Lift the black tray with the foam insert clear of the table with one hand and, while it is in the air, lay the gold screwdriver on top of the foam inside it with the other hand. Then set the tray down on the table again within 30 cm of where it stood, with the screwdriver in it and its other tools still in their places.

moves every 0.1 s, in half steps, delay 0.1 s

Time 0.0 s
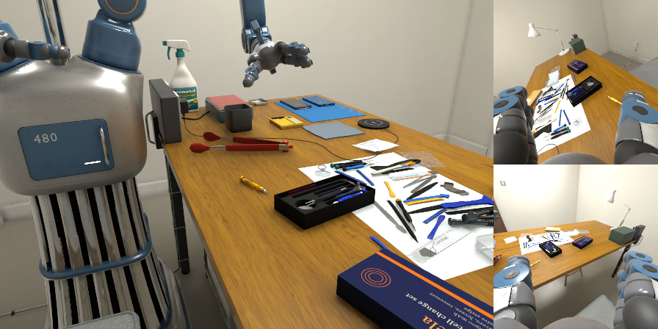C522 R415510394595516474474498404115t500428616i515570617m485570617e336429411 L516528469519524405407535490115t500572616i515429617m485429617e490439517

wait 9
R504502502500498500500 L502500499
R522514510496492500500t500505500i500494500m500494500 L505504490504502500500
R545528520489484502500t500511500i500488500m500488500 L513510478506506499500
R563540527486476504500t500511500 L519514470508508498500
R572548531484472505500t500510499i500490499m500490499 L522516466512508497500
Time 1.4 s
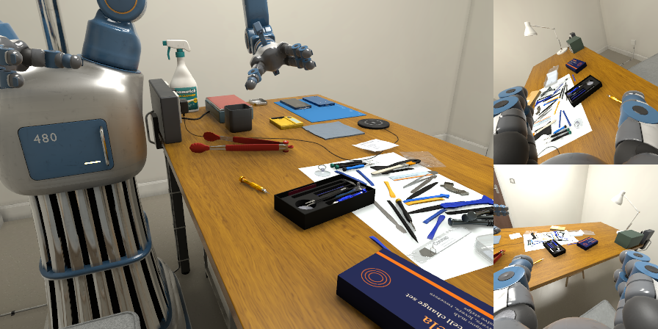C522 R422515397597516482482493402105t500435617i515563618m485563618e340432408 L518530466516527405407536494115t500572616i515429617m485429617e491440515

R573548533484470505500t500510499i500490499m500490499 L524518462515510498500
R571546532483470506500t500511500i500489500m500489500 L526520459515512498500
R568546532481472507500t500511499i500488498m500488498 L526520459515512498500
R565544531481472507500t500512497i500488496m500488496 L525520460516512495500
R561540529482470509500t500512495i500488494m500488494 L524520462516512495500
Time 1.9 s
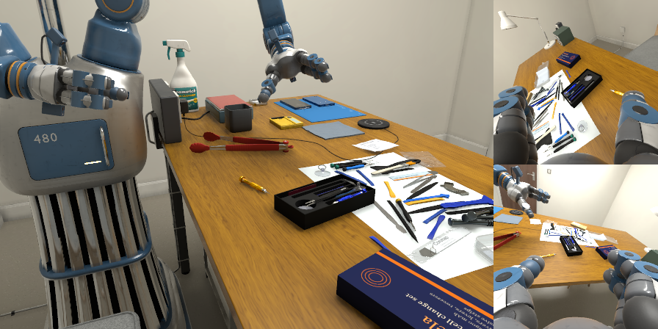C522 R442528405598520506511476404075t500450616i515548617m485548617e358444401 L525535455507539408408538510115t500572616i515429617m485429617e493441509

R559540528482472509500t500513492i500487493m500487493 L524520462517512497500
R558540526482472509500t500512494i500488495m500488495 L524520462517510497500
R554538524479472508500t500511496i500488497m500488497 L522520463514510496500
R550536521479472508500t500511498i500489499m500489499 L522520466515512498500
R548534522479474508500t500511499i500488499m500488499 L521520469517512497500
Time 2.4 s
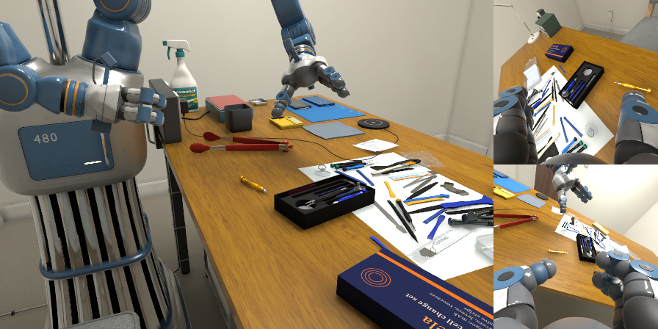C522 R458539412591531528539461417042t500467608i515531610m485531610e374452402 L532541444498553415411539526115t500572616i515429617m485429617e496444501

R546532522479474508500t500502499i500499499m500499499 L520520467516512495500
R545532520477474509500t500505498i500496498m500496498 L518520468514512496500
R542532519477474509500t500504500i500496500m500496500 L518518471517512497500
R540528520477474509500t500502500i500498500m500498500 L519518473517512497500
R538528517477474509500t500505498i500496499m500496499 L518518471514510496500
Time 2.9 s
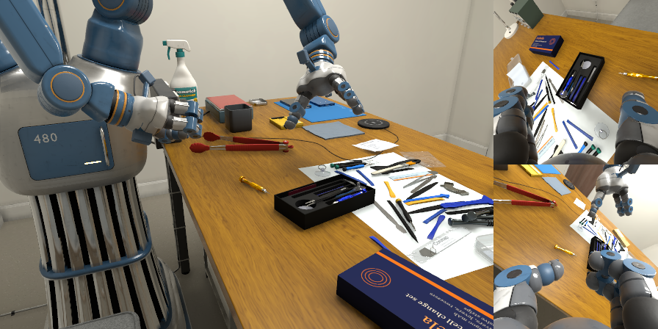C522 R471549418578545543562450440026t500475607i515523609m485523609e388458408 L537547435490565425417536543115t500572616i515429617m485429617e498449491

R537528515476476507500t500503500i500498500m500498500 L515520475514510496500
R535526516476476507500t500503499i500498499m500498499 L513520476517512497500
R533524515476474507500t500500501i500499501m500499501 L516518476517512497500
R530524515475476505500t500501500i500499500m500499500 L514518477516512495500
R529524513475476505500t500504498i500496499m500496499 L513520478516512495500
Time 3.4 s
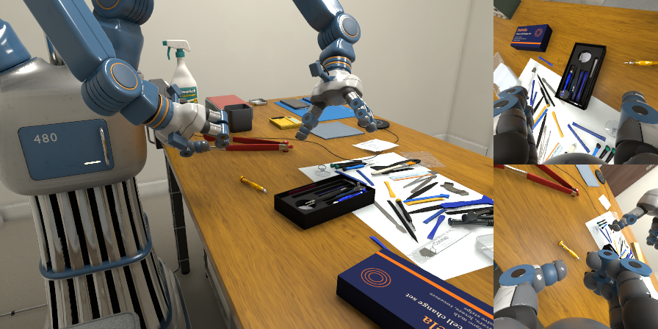C522 R481556422563561548577444470020t500478607i515521609m485521609e401463418 L542552428484576437424531557115t500572616i515429617m485429617e499455481

R526524512475476505500t500500501i500499500m500499500 L511518479515512498500
R526522512475476505500t500502499i500498499m500498499 L511518479515512498500
R524522513475476505500t500498502i500501501m500501501 L510518482516512495500
R523520512474476504500 L510518485516512495500
R520520509474476504500 L510518485515512498500
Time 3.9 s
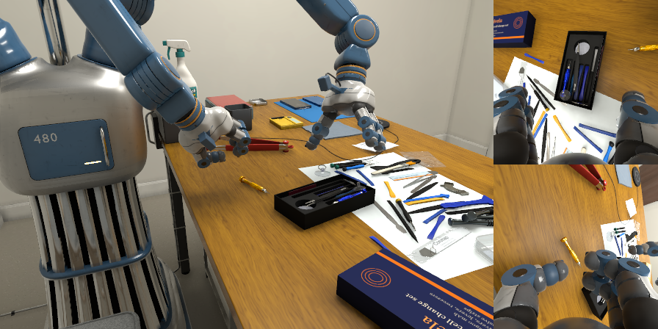C522 R489563426548575545583445503017t500479607i515519608m485519608e411470428 L545558422480585452432524570115t500572616i515429617m485429617e499463471

R520520509474476504500 L510518485515512498500t500498500i500503500m500503500
R518518510475476501500 L508520486516512495500t500495500i500505500m500505500
R517516509475476501500 L506518487514510496500t500495500i500505500m500505500
R516516507473476502500 L505516490512510497500t500495500i500504500m500504500
R514518508474476499500 L505516492512510497500t500495500i500504500m500504500
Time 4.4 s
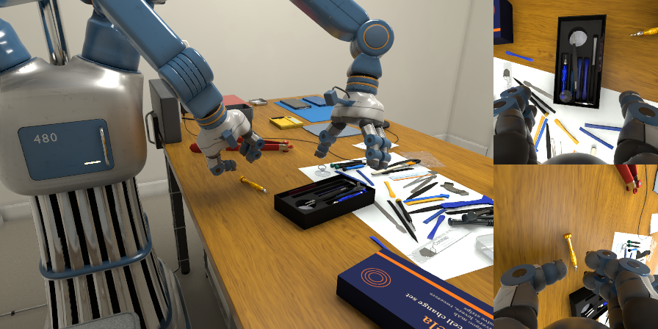C522 R494568428536586536580452535019t500478608i515520609m485520609e417477438 L547563418478592467441515579110t500567616i515434618m485434618e498473462

R511516507476478498500 L504512495512508497500t500498500i500501500m500501500
R510512505477480500500e513514534 L502508496510506497500t500494502i500505501m500505501
R507510503481482500500 L501506497506506499500t500499500i500500499m500500499
R505506504487488498500 L501506497504504500500t500494501i500504501m500504501
R502504503493494500500 Lt500501499i500500499m500500499
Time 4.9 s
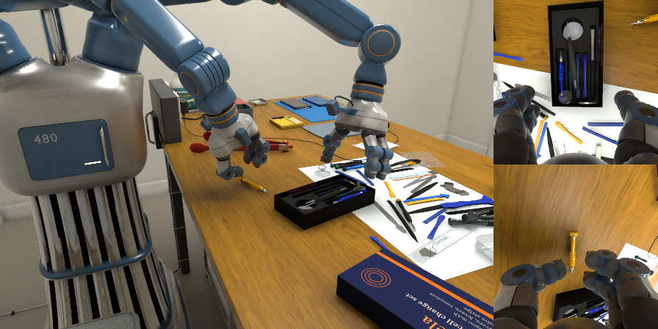C522 R497572429531592523570461559019t500478608i515520609m485520609e421481446 L548566417477595477447508584101t500562617i515439618m485439618e497481458

Lt500498500i500502500m500502500
Lt500503499i500499499m500499499
Lt500502499
R502500499 L498502501
R506510499500502500500 L497516499
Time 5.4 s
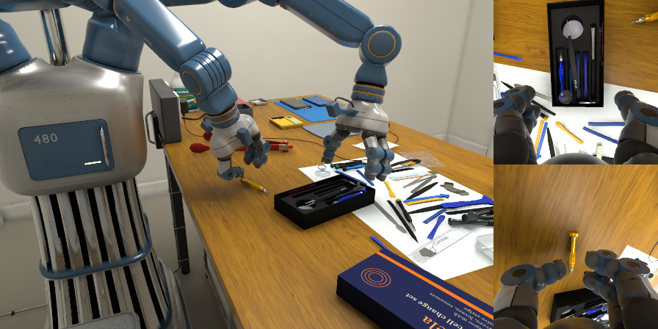C522 R497572430531593522570462561019t500478608i515520609m485520609e421481447 L548566416478595477447508585101t500562616i515439617m485439617e497482458

R511524498500504500500 L498530497
R511536498 L499544498
R507542500 L499550498t500497500i500503500m500503500
R503536501 L500542500t500491500i500509500m500509500
R500524500 L500526500500500500500t500488500i500513500m500513500
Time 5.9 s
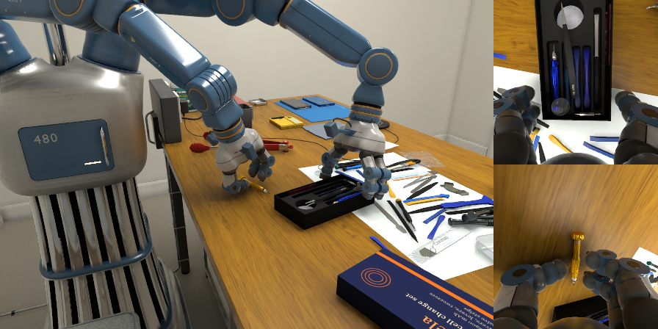C522 R499581429531593522571463560019t500478608i515520609m485520609e421492446 L548577416477595477447508585100t500562616i515440617m485440617e497491458

L500512500t500488500i500513500m500513500
R499512503t500497502 Lt500497500i500501500m500501500
Lt500495501i500504501m500504501
Rt500496503 Lt500489501i500508501m500508501
Rt500495504 Lt500484501i500513501m500513501
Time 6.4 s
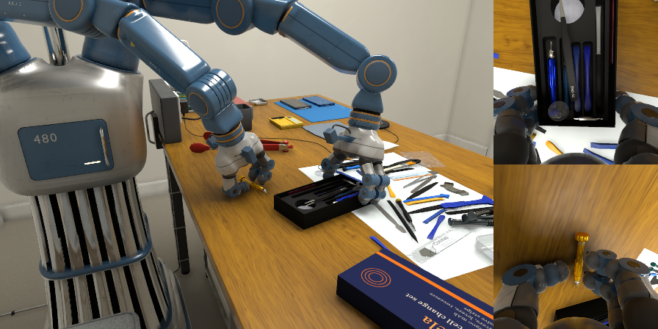C522 R499582429531593521571463560017t500481605i515520609m485520609e421494446 L548579416478595477447508585088t500555616i515446617m485445617e497495459

Lt500485500
R502508503t500501503i500495500m500495500 Lt500484499i499514500m499514500
R501502502t500502502
R501500502
Rt500503501i500495500m500495500
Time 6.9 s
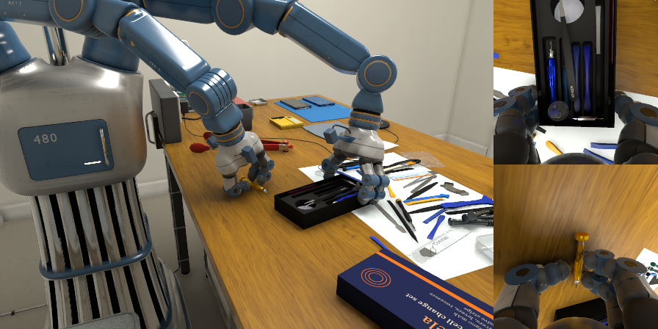C522 R499581429531593521571463560012t500482607i515517609m485517609e421494446 L548579416477595477447508585084t500553616i516447617m485447617e497495459

Rt500504501i500494502m500494502
Rt500504501i500494503m500494503
Rt500504500i500493501m500500499
Rt500505500i500494499
Rt500505500i500499499
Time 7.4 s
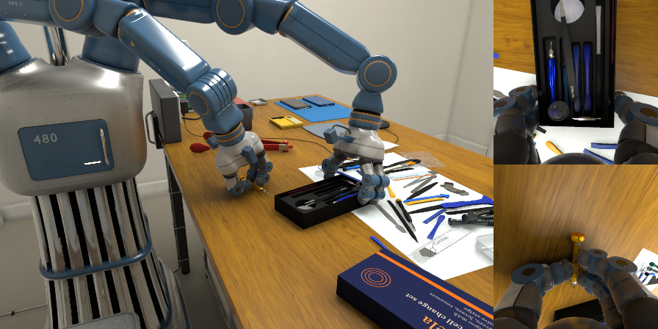C522 R499581429531593521571462560001t500487608i515510612m485512611e421494446 L548579416477595477447508585083t500553616i515448617m485448617e497495459

Rt500501499i500499499m500497500
Rt500501498i500498498m500496500
Rt500501498i500496498m500494501
R500492500 L500498500
R500476500t500503498m500495499 L500490500
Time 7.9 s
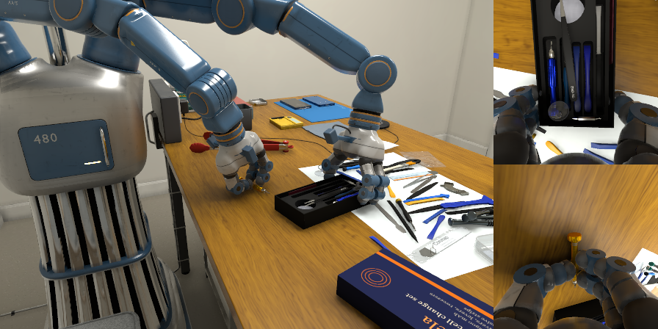C522 R499581429531593521571462560000t500488608i515509611m485511611e421494446 L548579416477595477447508585083t500553616i515448617m485448617e497495459

R501452502498496501500i500497499 L501476502
R498432501495488503500m500496498 L498462501
R497422502493478504500t500504497m500496497 L489454504500504500500
R493422504491470505500i500496498m500495497 L480450510500510500500
R491434505487468505500t500505496i500496497m500494496e501458521 L466458518499516503500
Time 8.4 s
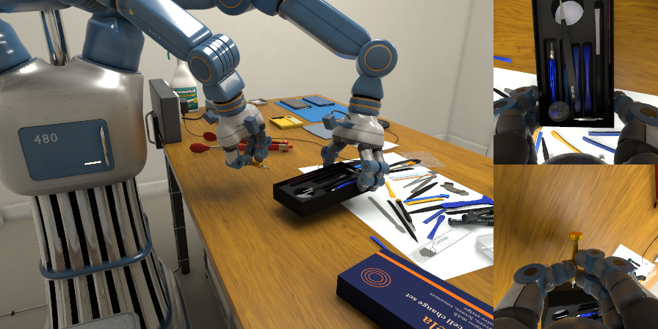C522 R499565429526594521563466570000t500489608i515508612m485510612e421482447 L547571416477595478449508586082t500553616i515448617m484448617e497486458

R489448509487466505500i500495497e501468525 L451472523499522503500
R484462512487466505500t500504498i500496497m500497499e501470518 L442484528499524503500
R479474512487466505500m500498499e500470519 L439492527499524503500
R474484515488466507500t500504498i500496497m500497498 L439496527499526503500
R474492518488466507500t500504498i500495497m500496498 L439496527499526503500
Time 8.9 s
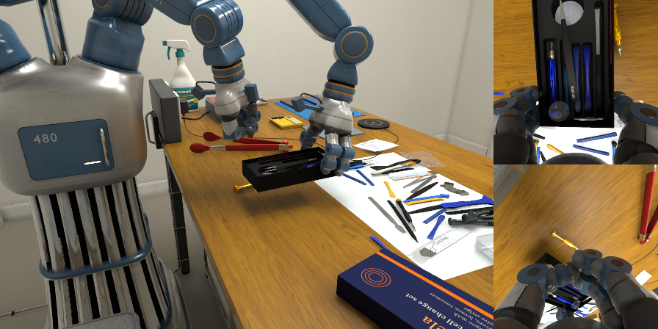C522 R495554432515598516538479590000t500493605i515505610m485505609e421472452 L532566423472594483469508595082t500553616i514448617m484448617e494466458

R474498515489466504500t500505497i500495496m500495497 L441498526500524504500
R474502515489466504500 L443498525500524504500
R479502512489470504500t500502500i499498499m501498499 L448498522499522503500e487472498
R487504510489474504500t500499502i499500501m501500501 L457498518499518503500
R492506507493480504500t500498502i499501501m501501501 L467500515501514502500
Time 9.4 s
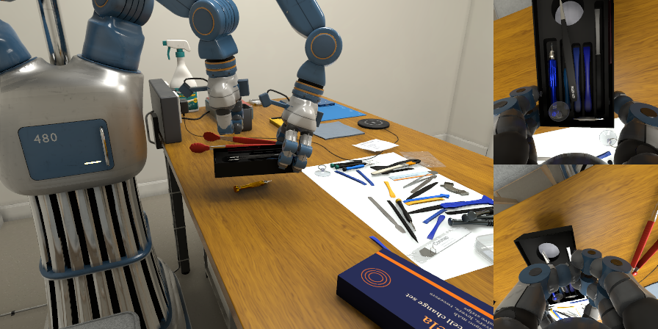C522 R488554436507599508509491599000t500494605i516504610m484504609e421465458 L517565430466594489490508599082t500553616i514448617m484448617e491456459

R495506503495486503500 L474500511501510502500
R498502501497492502500t500499501i499501500m501501500 L485498507i501512500m501512500
Rm501500500 L495498503
L498498501
Ri499499499
hold
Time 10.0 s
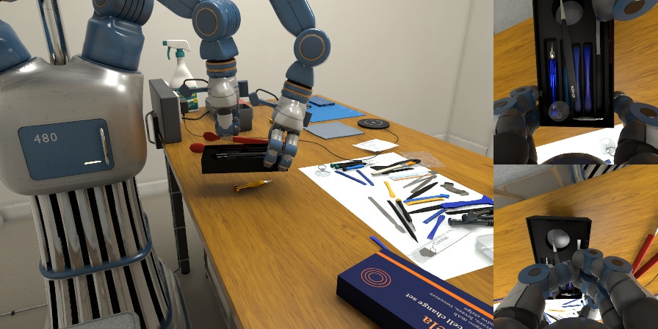C522 R488555437504600505500495600000t500493607i516506611m484506611e421466460 L512566432465593492496507600082t500553616i515448617m485448617e490454459

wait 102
Lt500485500i502511499m501512500
hold
hold
hold
hold
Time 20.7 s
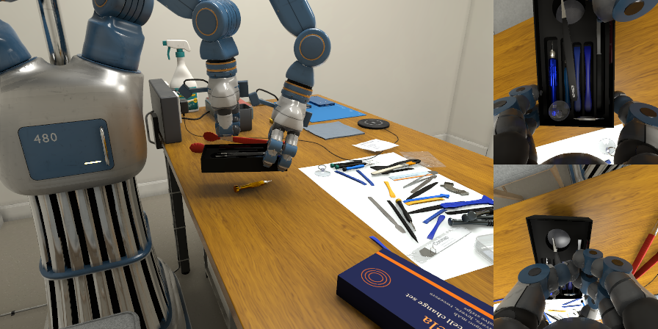C522 R488554437504600506500494600000t500493607i516506611m484506611e421466460 L512566432465593492496507600082t500553616i516448617m486448617e490454459

hold
hold
hold
Li500511500
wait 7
R498500501e495494480
Re491490461
Re490492457
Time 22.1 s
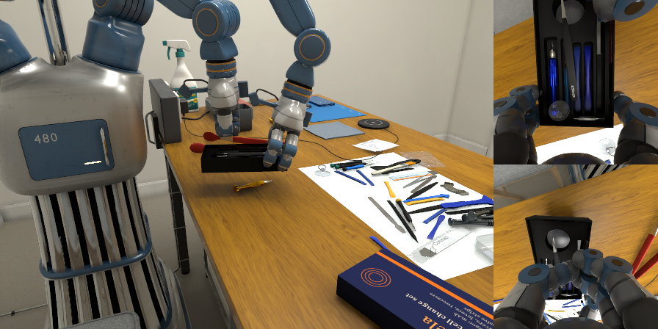C522 R487555437504600505500495600000t500493607i516506611m484506611e421465458 L512566432465593492496507600082t500552616i516448617m486448617e489454459

Re490496457
Re490500460
Re488502461
Re490506460
Re490510460
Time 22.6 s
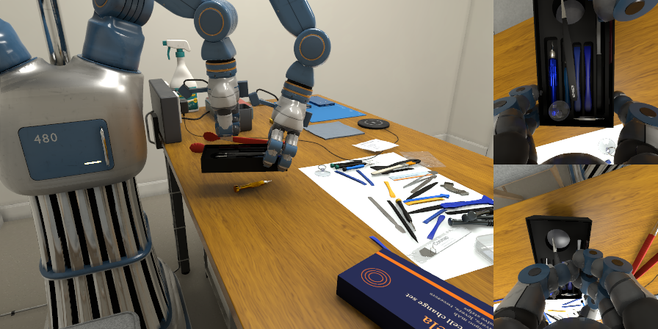C522 R488555437504600505500495600000t500493607i516506611m484506611e418464447 L512566432465593492496507600082t500552616i516448617m486448617e489454459

Re487514459
Re488518461
R500500500500498500500e489522462
R500498500500504500500i500500499m501500499e490516471 L504498500
R497498499501518502500t500494501i500506500m501507501 L513498499500496500500i499511500m499512500
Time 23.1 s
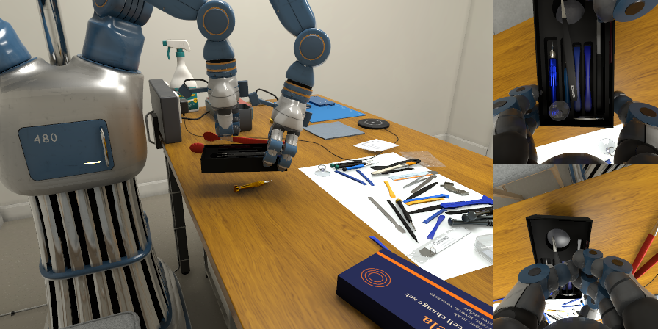C522 R488554436504600506500494600000t500493607i516506611m484506611e415469436 L512565432465593492496507600082t500552616i516448617m486448617e489454459

R497498499499528503500t500489502i500512500m500512499 L526498496500490500500
R499498498499532503500t500488501i499512500m500513499 L540498492500484500500
R499500498500536504500t500489500i499512501m500511499 L548500490499480503500
R499500498500536504500i500507500 L556500488498476501500
R499500498499536503500 L561500485500476500500
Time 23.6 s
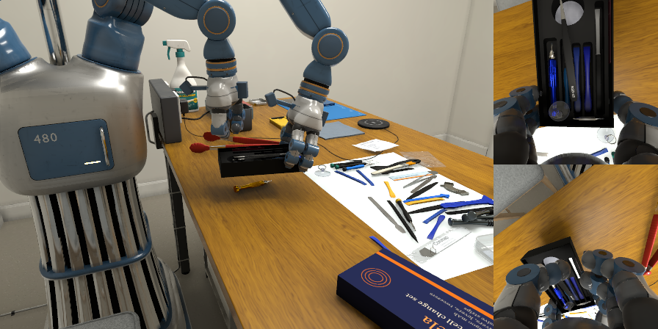C522 R487554436503600505529495596014t500481608i515517610m485518609e415469435 L522566430466593487483507598082t500552616i515448617m484448617e492458460

R501500497499536503500i500502499 L561498485500474500500
R501502495499536503500 L559498486500474500500
R502502496498536501500 L562498486500474500500
R502502496498536501500 L559498486500476500500
R503502498498534501500 L550498486497478499500
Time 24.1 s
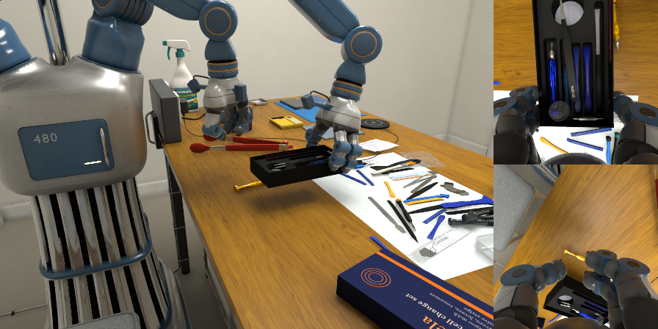C522 R488555435502600503560497580020t500478608i515520609m485520610e416469438 L539566425470593480459506591082t500552616i515448617m484448617e496469460

R504504495497534502500 L540500490499482498500
R504504495497536502500 L531498493500486500500
R505506497497536499500 L519498496500492500500
R507506496496536498500
R506506494496536498500
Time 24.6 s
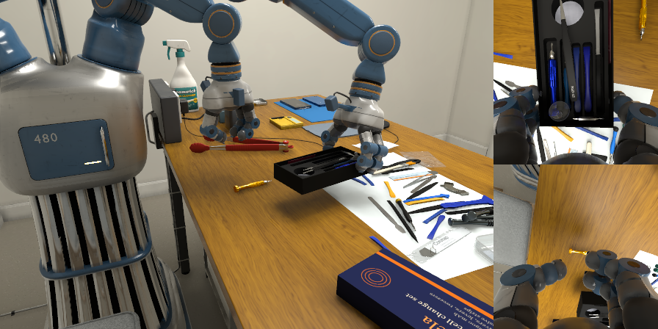C522 R489556434502600500584499555020t500478608i515520609m485520610e418471441 L548566423473593476448507585082t500552616i515448617m484448617e498479462

R504506495497536499500
R505508497495536499500 L500498500498500501500
R507508496495534499500
R508508498496534498500
R508508498495536496500
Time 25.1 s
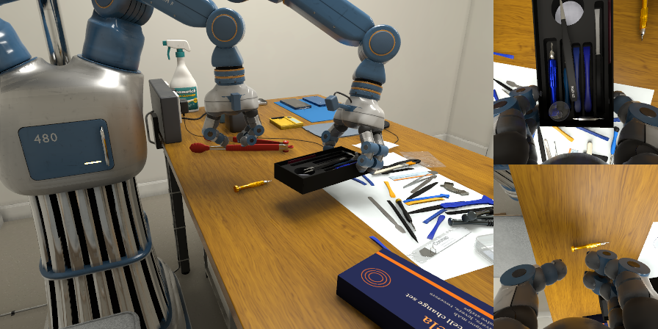C522 R491559432502600495597499523020t500478608i515520609m485520610e419473444 L548566423473593476448507585082t500552616i515448617m484448617e499480462

R506510499494536494500
R506510499494534494500
R508510498494534494500
R509512499494534494500
R507512500494534494500
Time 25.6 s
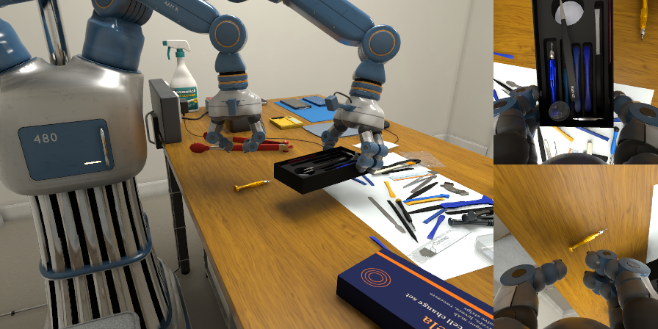C522 R493562431504599489599494488020t500478608i515520609m485520610e421476448 L548566423473593476448507585082t500552616i515448617m484448617e499480462

R507512500495534491500
R507510500494536490500
R507512500495534491500
R507514503495534491500
R507514503494534490500
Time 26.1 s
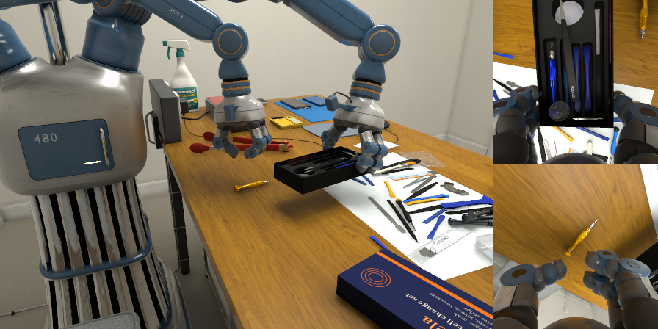C522 R495565431507598482589486457020t500478608i515520609m485520610e422478452 L548566423473593476448507585082t500552616i515448617m484448617e499480462

R508512505493534488500
R508514505493534488500
R506514506495532487500
R506514506495532487500
R507514508495532487500
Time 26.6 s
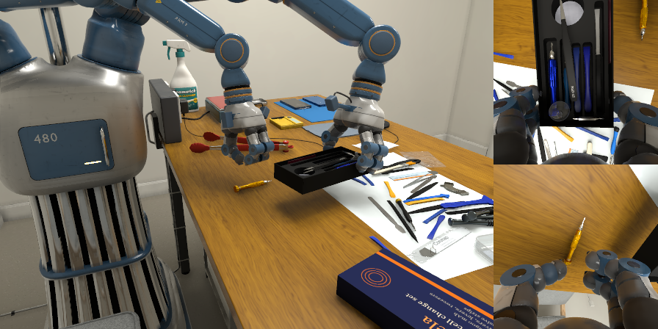C522 R497569433511596473568473432020t500478608i515520609m485520610e424481458 L548566423473593476448507585082t500552616i515448617m484448617e499480462

R505514509493530485500
R505512509495528487500 Li501512499m501512500
R502512508496522489500
R501508506498514492500
hold
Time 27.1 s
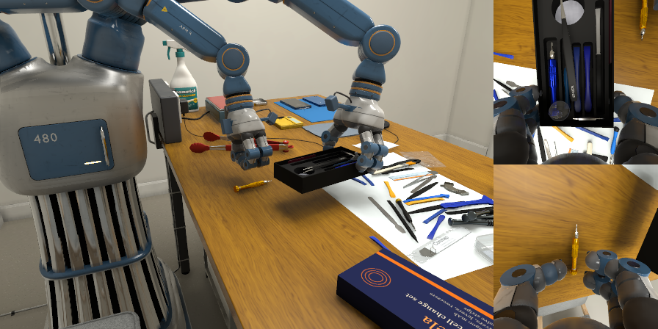C522 R499573435514593466545463419020t500478608i515520609m485520610e425485465 L548566423473593476448507585082t500552616i515448617m485448617e499480462

hold
hold
hold
R504508495499496498500
R507520489498494497500
R505532490498496497500
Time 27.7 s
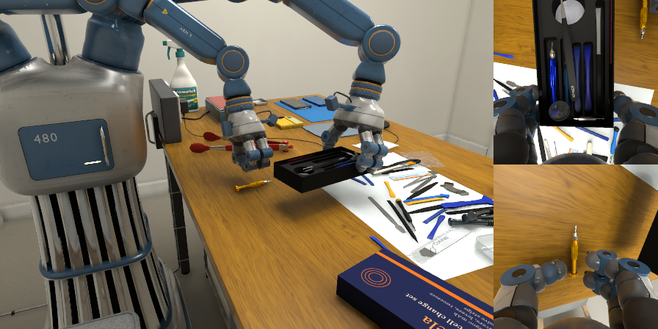C522 R500575434516592465545462419020t500478608i515520609m485520610e425486465 L548566423473593476448507585082t500552616i515448617m485448617e499480462

R501538495
R501532497
R502520499
R498512501500498500500
Rt500498502
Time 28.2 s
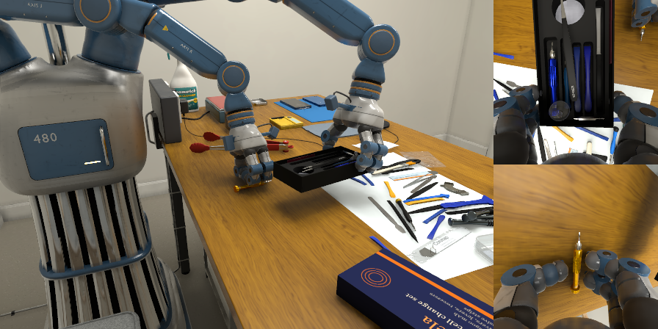C522 R500581433517592465545461420018t500480606i515520609m485520610e424494464 L548565423473593476448507585082t500552616i515448617m485448617e499480462

R499510498
Rt500497503
Rt500496504
Rt500499503i500497500m500497500
R500504500t500502502i500495500m500495500
R500500500t500503502i500495500m500495500
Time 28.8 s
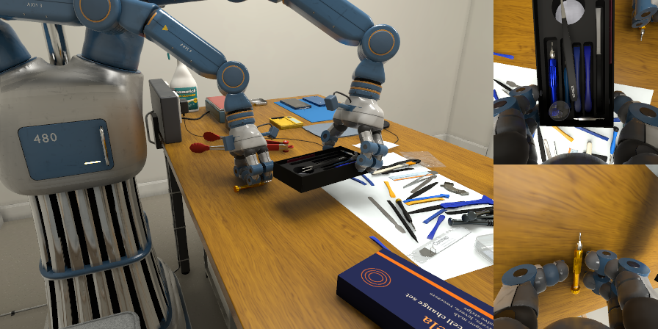C522 R500581433517592465546461420016t500481606i515519610m485520610e424494463 L548565423473593476448507585082t500552616i515448617m485448617e499480462

Rt500503501i500495500m500494500
Rt500504501i500494501m500494501
Rt500504500i500493502m500493502
Rt500505500i500493501m500493501
Rt500505500i500499498m500500498
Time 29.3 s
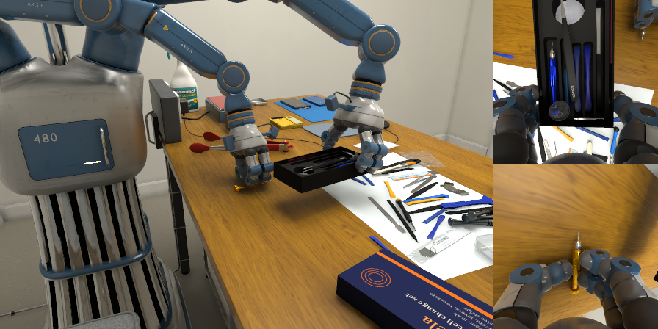C522 R500581433517592465546461420004t500486608i515512612m485512612e424494464 L548566423473593476448507585082t500552616i515448617m485448617e499480462

Rt500505500
Rt500500499i500499500m500499500
Rt500501498i500496500m500496500
Ri500495499m500494499
Rt500502498i500495499m500495499
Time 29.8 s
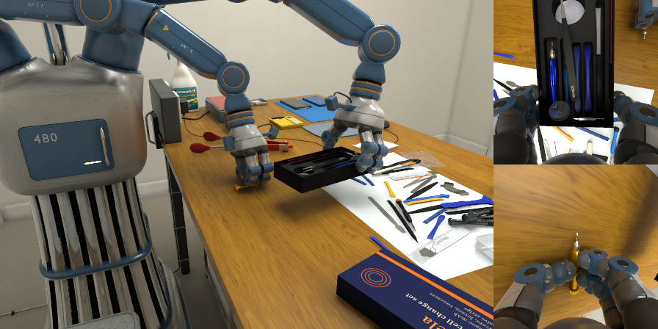C522 R500581433517592465546461420000t500489607i515511611m485511611e424494464 L548566423473593476448507585082t500552616i515448617m485448617e499480462

Rt500503498
Ri500495498m500496498
R498494501t500504497m500495497
R498488501t500505497i500495497
R501476502500490504500t500505496
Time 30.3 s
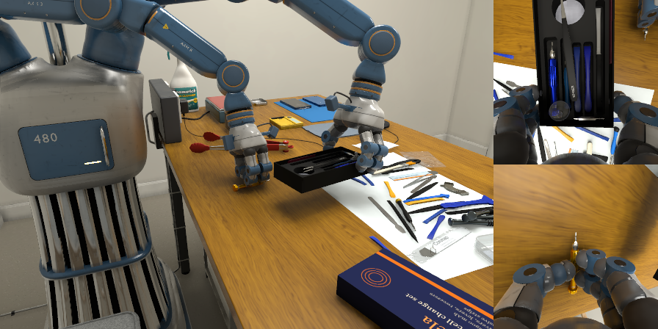C522 R500581433517592465546461420000t500488607i515509612m485509612e425493464 L548566423473593476448507585082t500552616i515448617m485448617e499480462

R500468500502478511500t500506496m500495497
R497466499504470514500t500506495i500494496m500494496
R497464499505466516500
R497466499505466516500
R496468500505466516500t500507494i500493495m500493495
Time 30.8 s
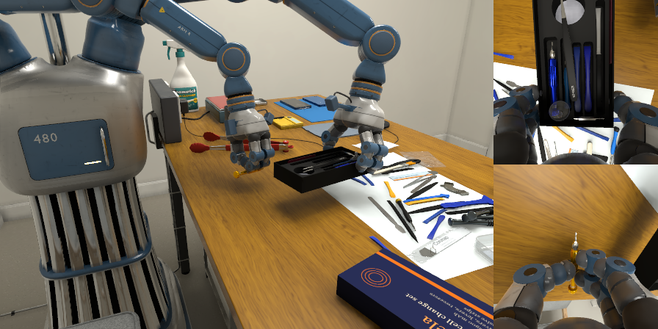C522 R500572433514595471568470434000t500488608i515509612m485509612e424486460 L548566423473593476448507585082t500552616i515448617m485448617e499480462

R495470499504466514500
R495470499505466513500
R493474500505466513500t500508493i500492494m500492494
R491476501504466511500
R491478501503466510500
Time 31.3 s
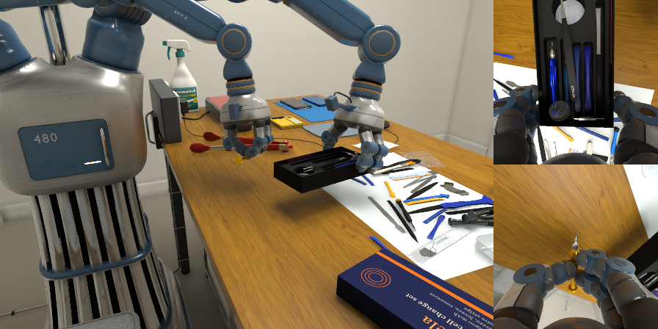C522 R499564433510597480590482459000t500488608i515509612m485509612e423481455 L548566423473593476448507585082t500552616i515448617m485448617e499480462

R490478499505464509500
R490480499505464509500
R491482501505464509500
R491484501505464509500
R488486500504464507500
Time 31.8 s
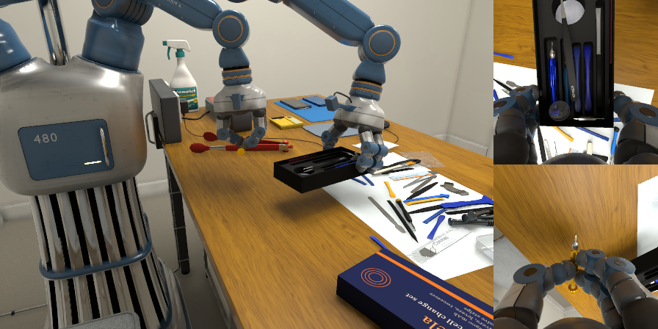C522 R496559432508599488599492492000t500488608i515509612m485509612e421475450 L548566423473593476448507585082t500552616i515448617m485448617e499480462

R488486500504464507500
R489486502504464507500
R489490502505464504500
R489490502505464504500
R489490502504464502500t500509493i500491493m500491494
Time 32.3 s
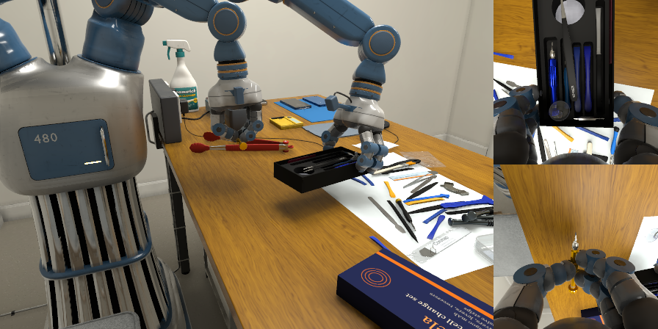C522 R493556432505600494596497527000t500488608i515509612m485509612e420472446 L548566423473593476448507585082t500552616i515448617m485448617e499480462

R489494502504464502500 L498498501
R489494502504464502500 L493498504500502500500
R489494502504464502500 L484498505500506500500
R489496502503462501500 L474496506500512500500
R490498503502462499500 L464498510500516500500
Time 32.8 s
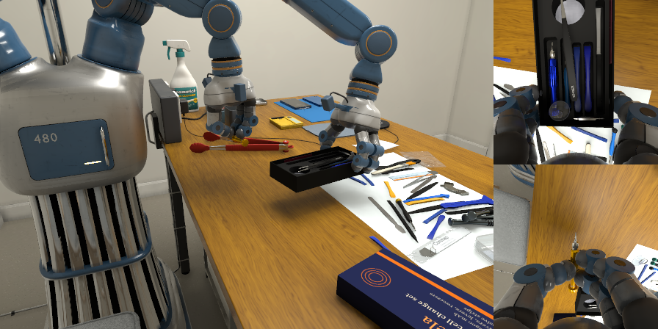C522 R490554433504600499581497559000t500488608i515509612m485509612e417469441 L546566423473593477451507587082t500552616i515448617m485448617e498477462

R490498503502464499500 L456498512500518500500
R491498505503464501500 L448498515498522501500
R491498505500462500500 L445496514498522501500
R491500505502462499500 L447498513500522500500
R493500504502464499500 L447498513501522502500e484470489
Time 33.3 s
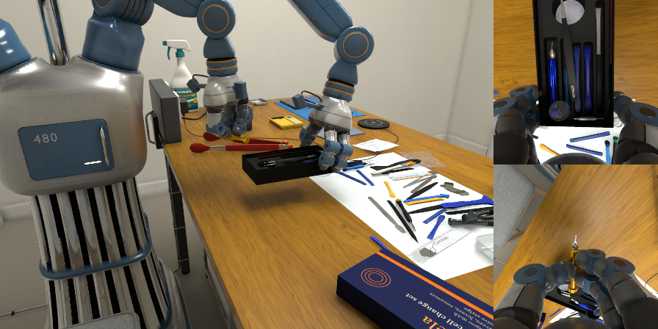C522 R488554434505600502554496584000t500488608i515509612m485509612e415467438 L532566427469593482468508594081t500552616i516448617m485448617e496466461

R494500506501464497500 L445498514501522502500
R497500507500464496500 L447498513500522500500
R497500507500464496500 L448496515500522500500
R498502508499464498500 L453496512501518502500
R498502508499464498500 L460498508499514503500
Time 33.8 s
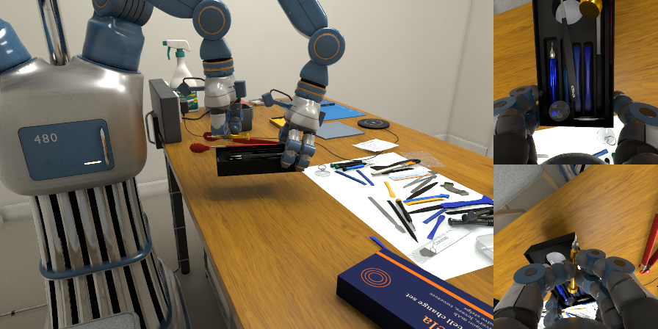C522 R487554435506600504521494598000t500488608i515509612m485509612e414467434 L518566431466593489489507599081t500552616i516448617m485448617e491457459

R498502508500470496500 L472498508500512500500
R499500505498478497500 L480498505500508500500
R499500503499488498500 L489498502501504502500
hold
hold
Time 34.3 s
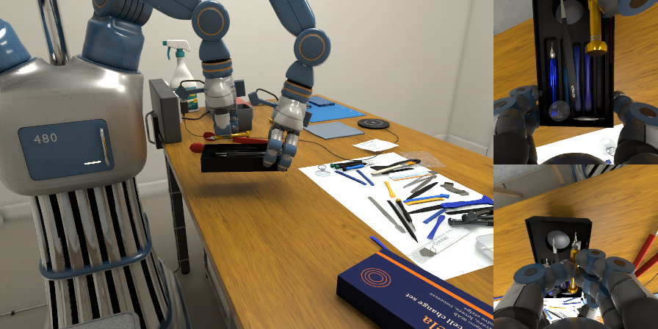C522 R487555437507600505499495600000t500488608i515509612m485509612e413467433 L512565432465593492497507600081t500552616i516448617m485448617e489454459

hold
hold
hold
R503510501
R504520500501500502500
R503526501
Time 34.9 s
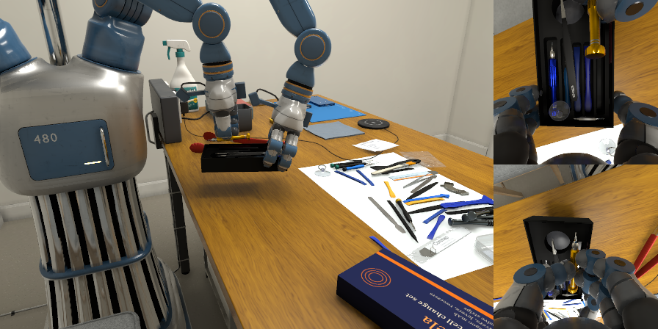C522 R487556437507600505500495600000t500488608i515509612m485509612e413468433 L512566432465593492497507600081t500552616i516448617m485448617e489454459

R503528501t500506495i500493495m500493494 Li499511500m499512500
R500522500498498501500t500502498i500498498m500498498
R500514500t500499500i500501500m500501500
R500506500500500500500t500499500i500502498
Rt500498500i500505499m500503499
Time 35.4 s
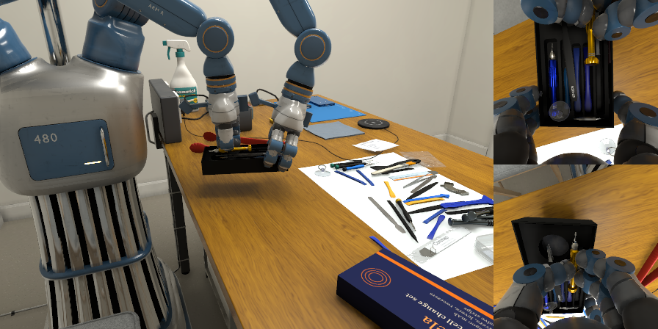C522 R488562437506600505499495600000t500488608i515509612m485509612e415473434 L512566432465593492497507600082t500552616i515448617m484449617e489454459

R498500501t500497500i500505499m500505499
Rt500493500i500507499m500509499
Rt500493500i500509499m500510500
Ri500510500m500507499
Ri500508500
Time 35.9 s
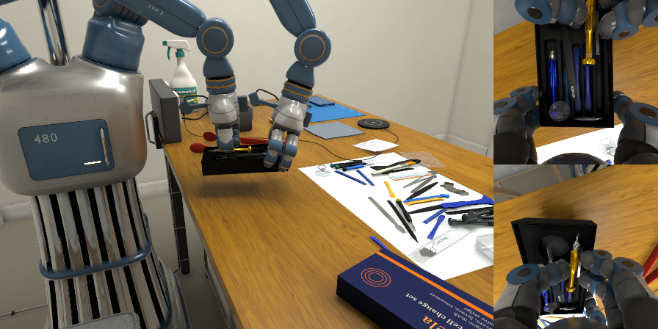C522 R488562437506600505499495600012t500482608i515516609m485516610e415473434 L512566432465593492497507600082t500552616i514448617m484449617e489454459

R500488500i500503500
R500470500499500498500
R494452501498500492500t500494500i500504500m500506499 L506498499500498500500
R483440503498500485500t500489500i500509500m500511499 L517498494500492500500
R467444503496500477500t500484500i500514501m500515500 L531498489500486500500
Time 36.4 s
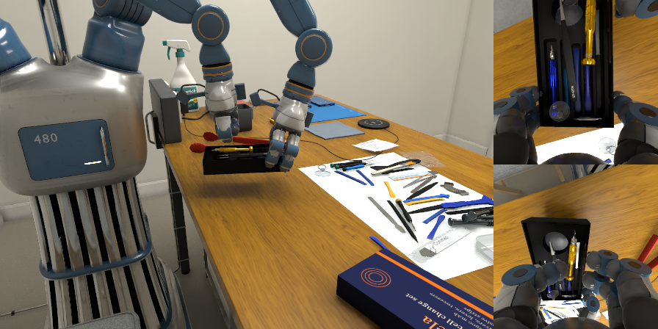C522 R487555437510599504499496600021t500478608i515522609m485521609e413467433 L513566431465593492495507600082t500552616i514448617m484449617e489454459

R449460505491500470500t500485503i500515503m500516503 L544498483499482498500
R437474507493500469500t500489502 L555498479499478498500
R433482510495500473500m500507502 L566496474499474498500
R440488508497500479500 L570498470501470497500
R451492508497500483500 L572500469501468497500
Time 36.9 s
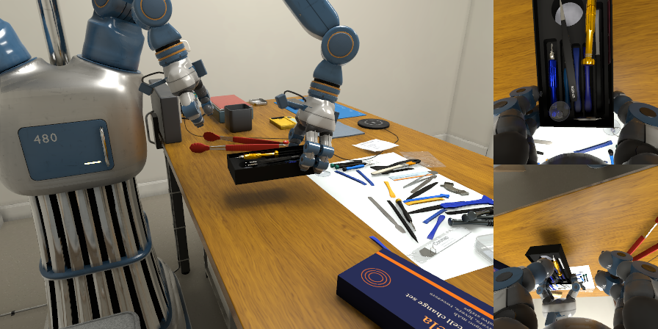C522 R472546438536593498499503600053t500461610i515537612m485537612e400441434 L528565425469594485475507596082t500552616i514448617m484449617e492461458

R468496505497500490500 L572504469501468497500
R488498503 L572508469501470497500i501512499m501512500
R498500501500500500500 L560522471499474498500
L540540481499482498500
L521546492499490498500
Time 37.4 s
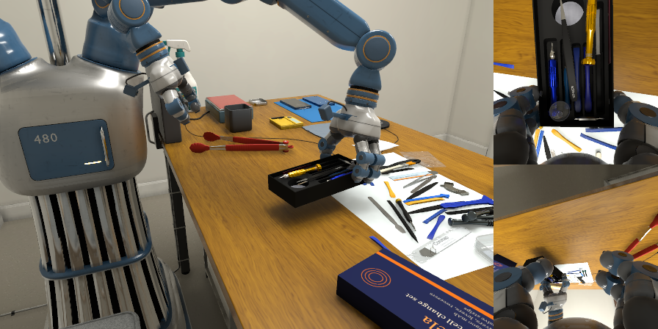C522 R466545439542591497499504600054t500461610i515538612m485538612e398433443 L546569417476595479450507586081t500552616i515448617m484449617e496480457

L508540498
L502528499
L500518500
L500512500t500493500i500506500m500506500
L500508500t500500501i500500501m500501500
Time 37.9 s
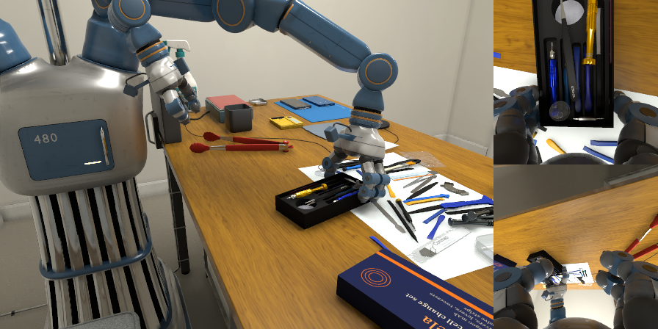C522 R466545439542591497499504600055t500461610i515538612m485538612e398433443 L548578416477595478447507585081t500552616i515448617m485449617e497494458

L498504501t500501500i500499500m500499500
L498504501t500501500i500498500m500498500
Lt500501500i500498500m500498500
Lt500502500i500498500m500498500
Lt500508500i500492500m500491500
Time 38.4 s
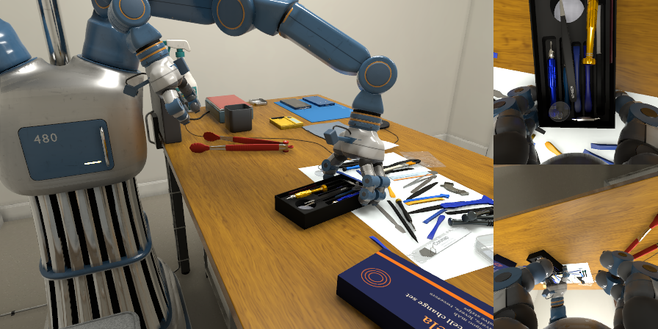C522 R466545439542591497499504600055t500461610i515538612m485538612e398433443 L548579416477595477447507585087t500555616i515446617m485446617e497495459

Lt500509500i500496500m500495500
L501492502t500509499i500495500m500494500
L501482502t500512498i500492500m500492500
L500468500t500509500i500490501m500491501
L498456501t500505500
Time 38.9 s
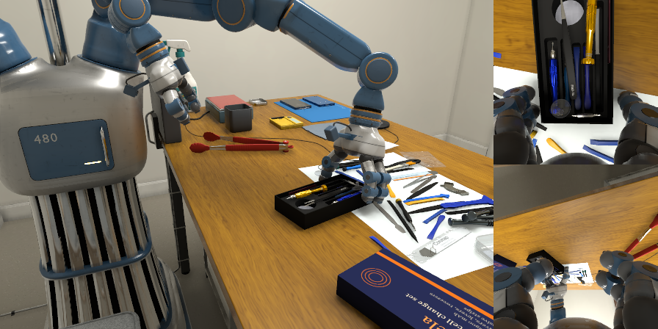C522 R466545439542591497499504600055t500461610i515538612m485538612e398433443 L548577416477595478447507585108t500568615i515437618m485436617e497493459

L496444505t500501501i500495500m500496500
L491436512t500501500m500498499
L487436522t500501500m500499500
L484444528m500499500
L484456528e488438503
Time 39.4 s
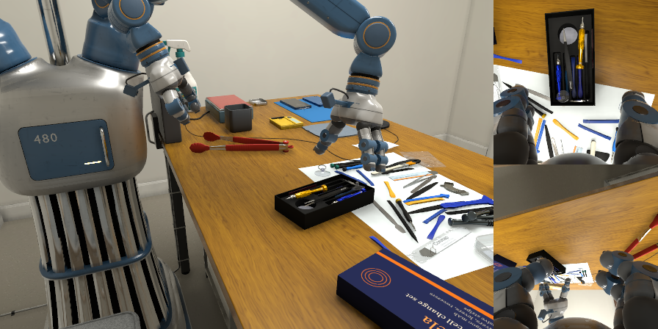C522 R466545439542591497499504600055t500461610i515538612m485538612e398433443 L546561419478595477447508585115t500572616i515430618m485430617e496474459

L486466523e489454502
L492480514
hold
hold
hold
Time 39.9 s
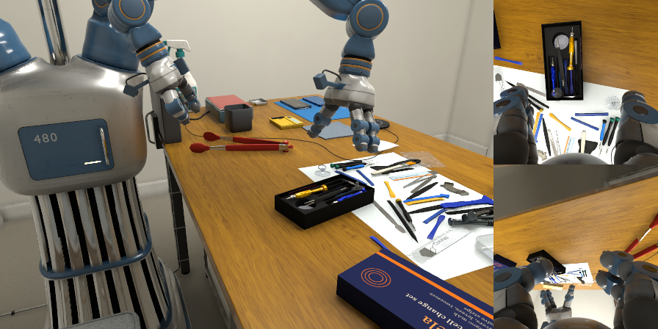C522 R466545439542591497499504600055t500461610i515538612m485538612e398433443 L544555424477595477447508585115t500572616i515430618m485430618e494463460

hold
hold
hold
hold
hold
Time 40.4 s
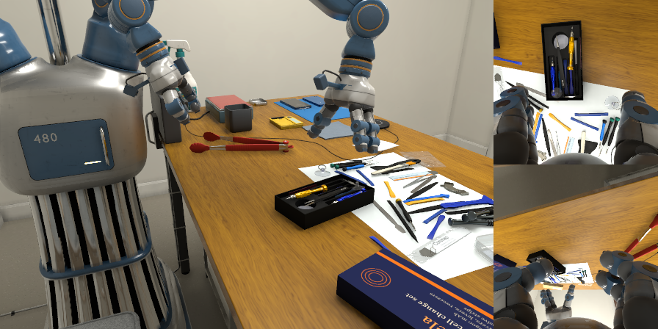C522 R466545439542591497499504600055t500461610i515538612m485538612e398433443 L544555424477595477447507585115t500572616i515430618m485430618e494464460

hold
hold
hold
hold
hold
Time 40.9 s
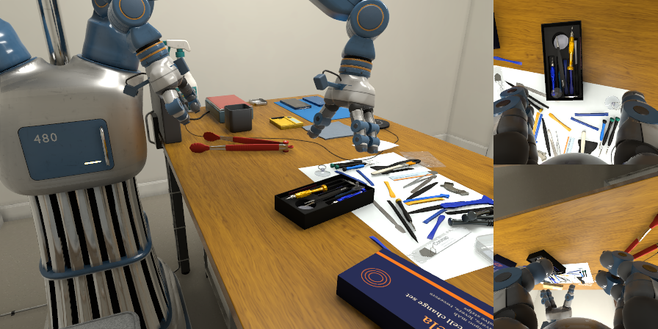C522 R466545439542591497499504600055t500461610i515538612m485538612e398433443 L544555424477595477447507585115t500572616i515430618m485430618e494464460

done
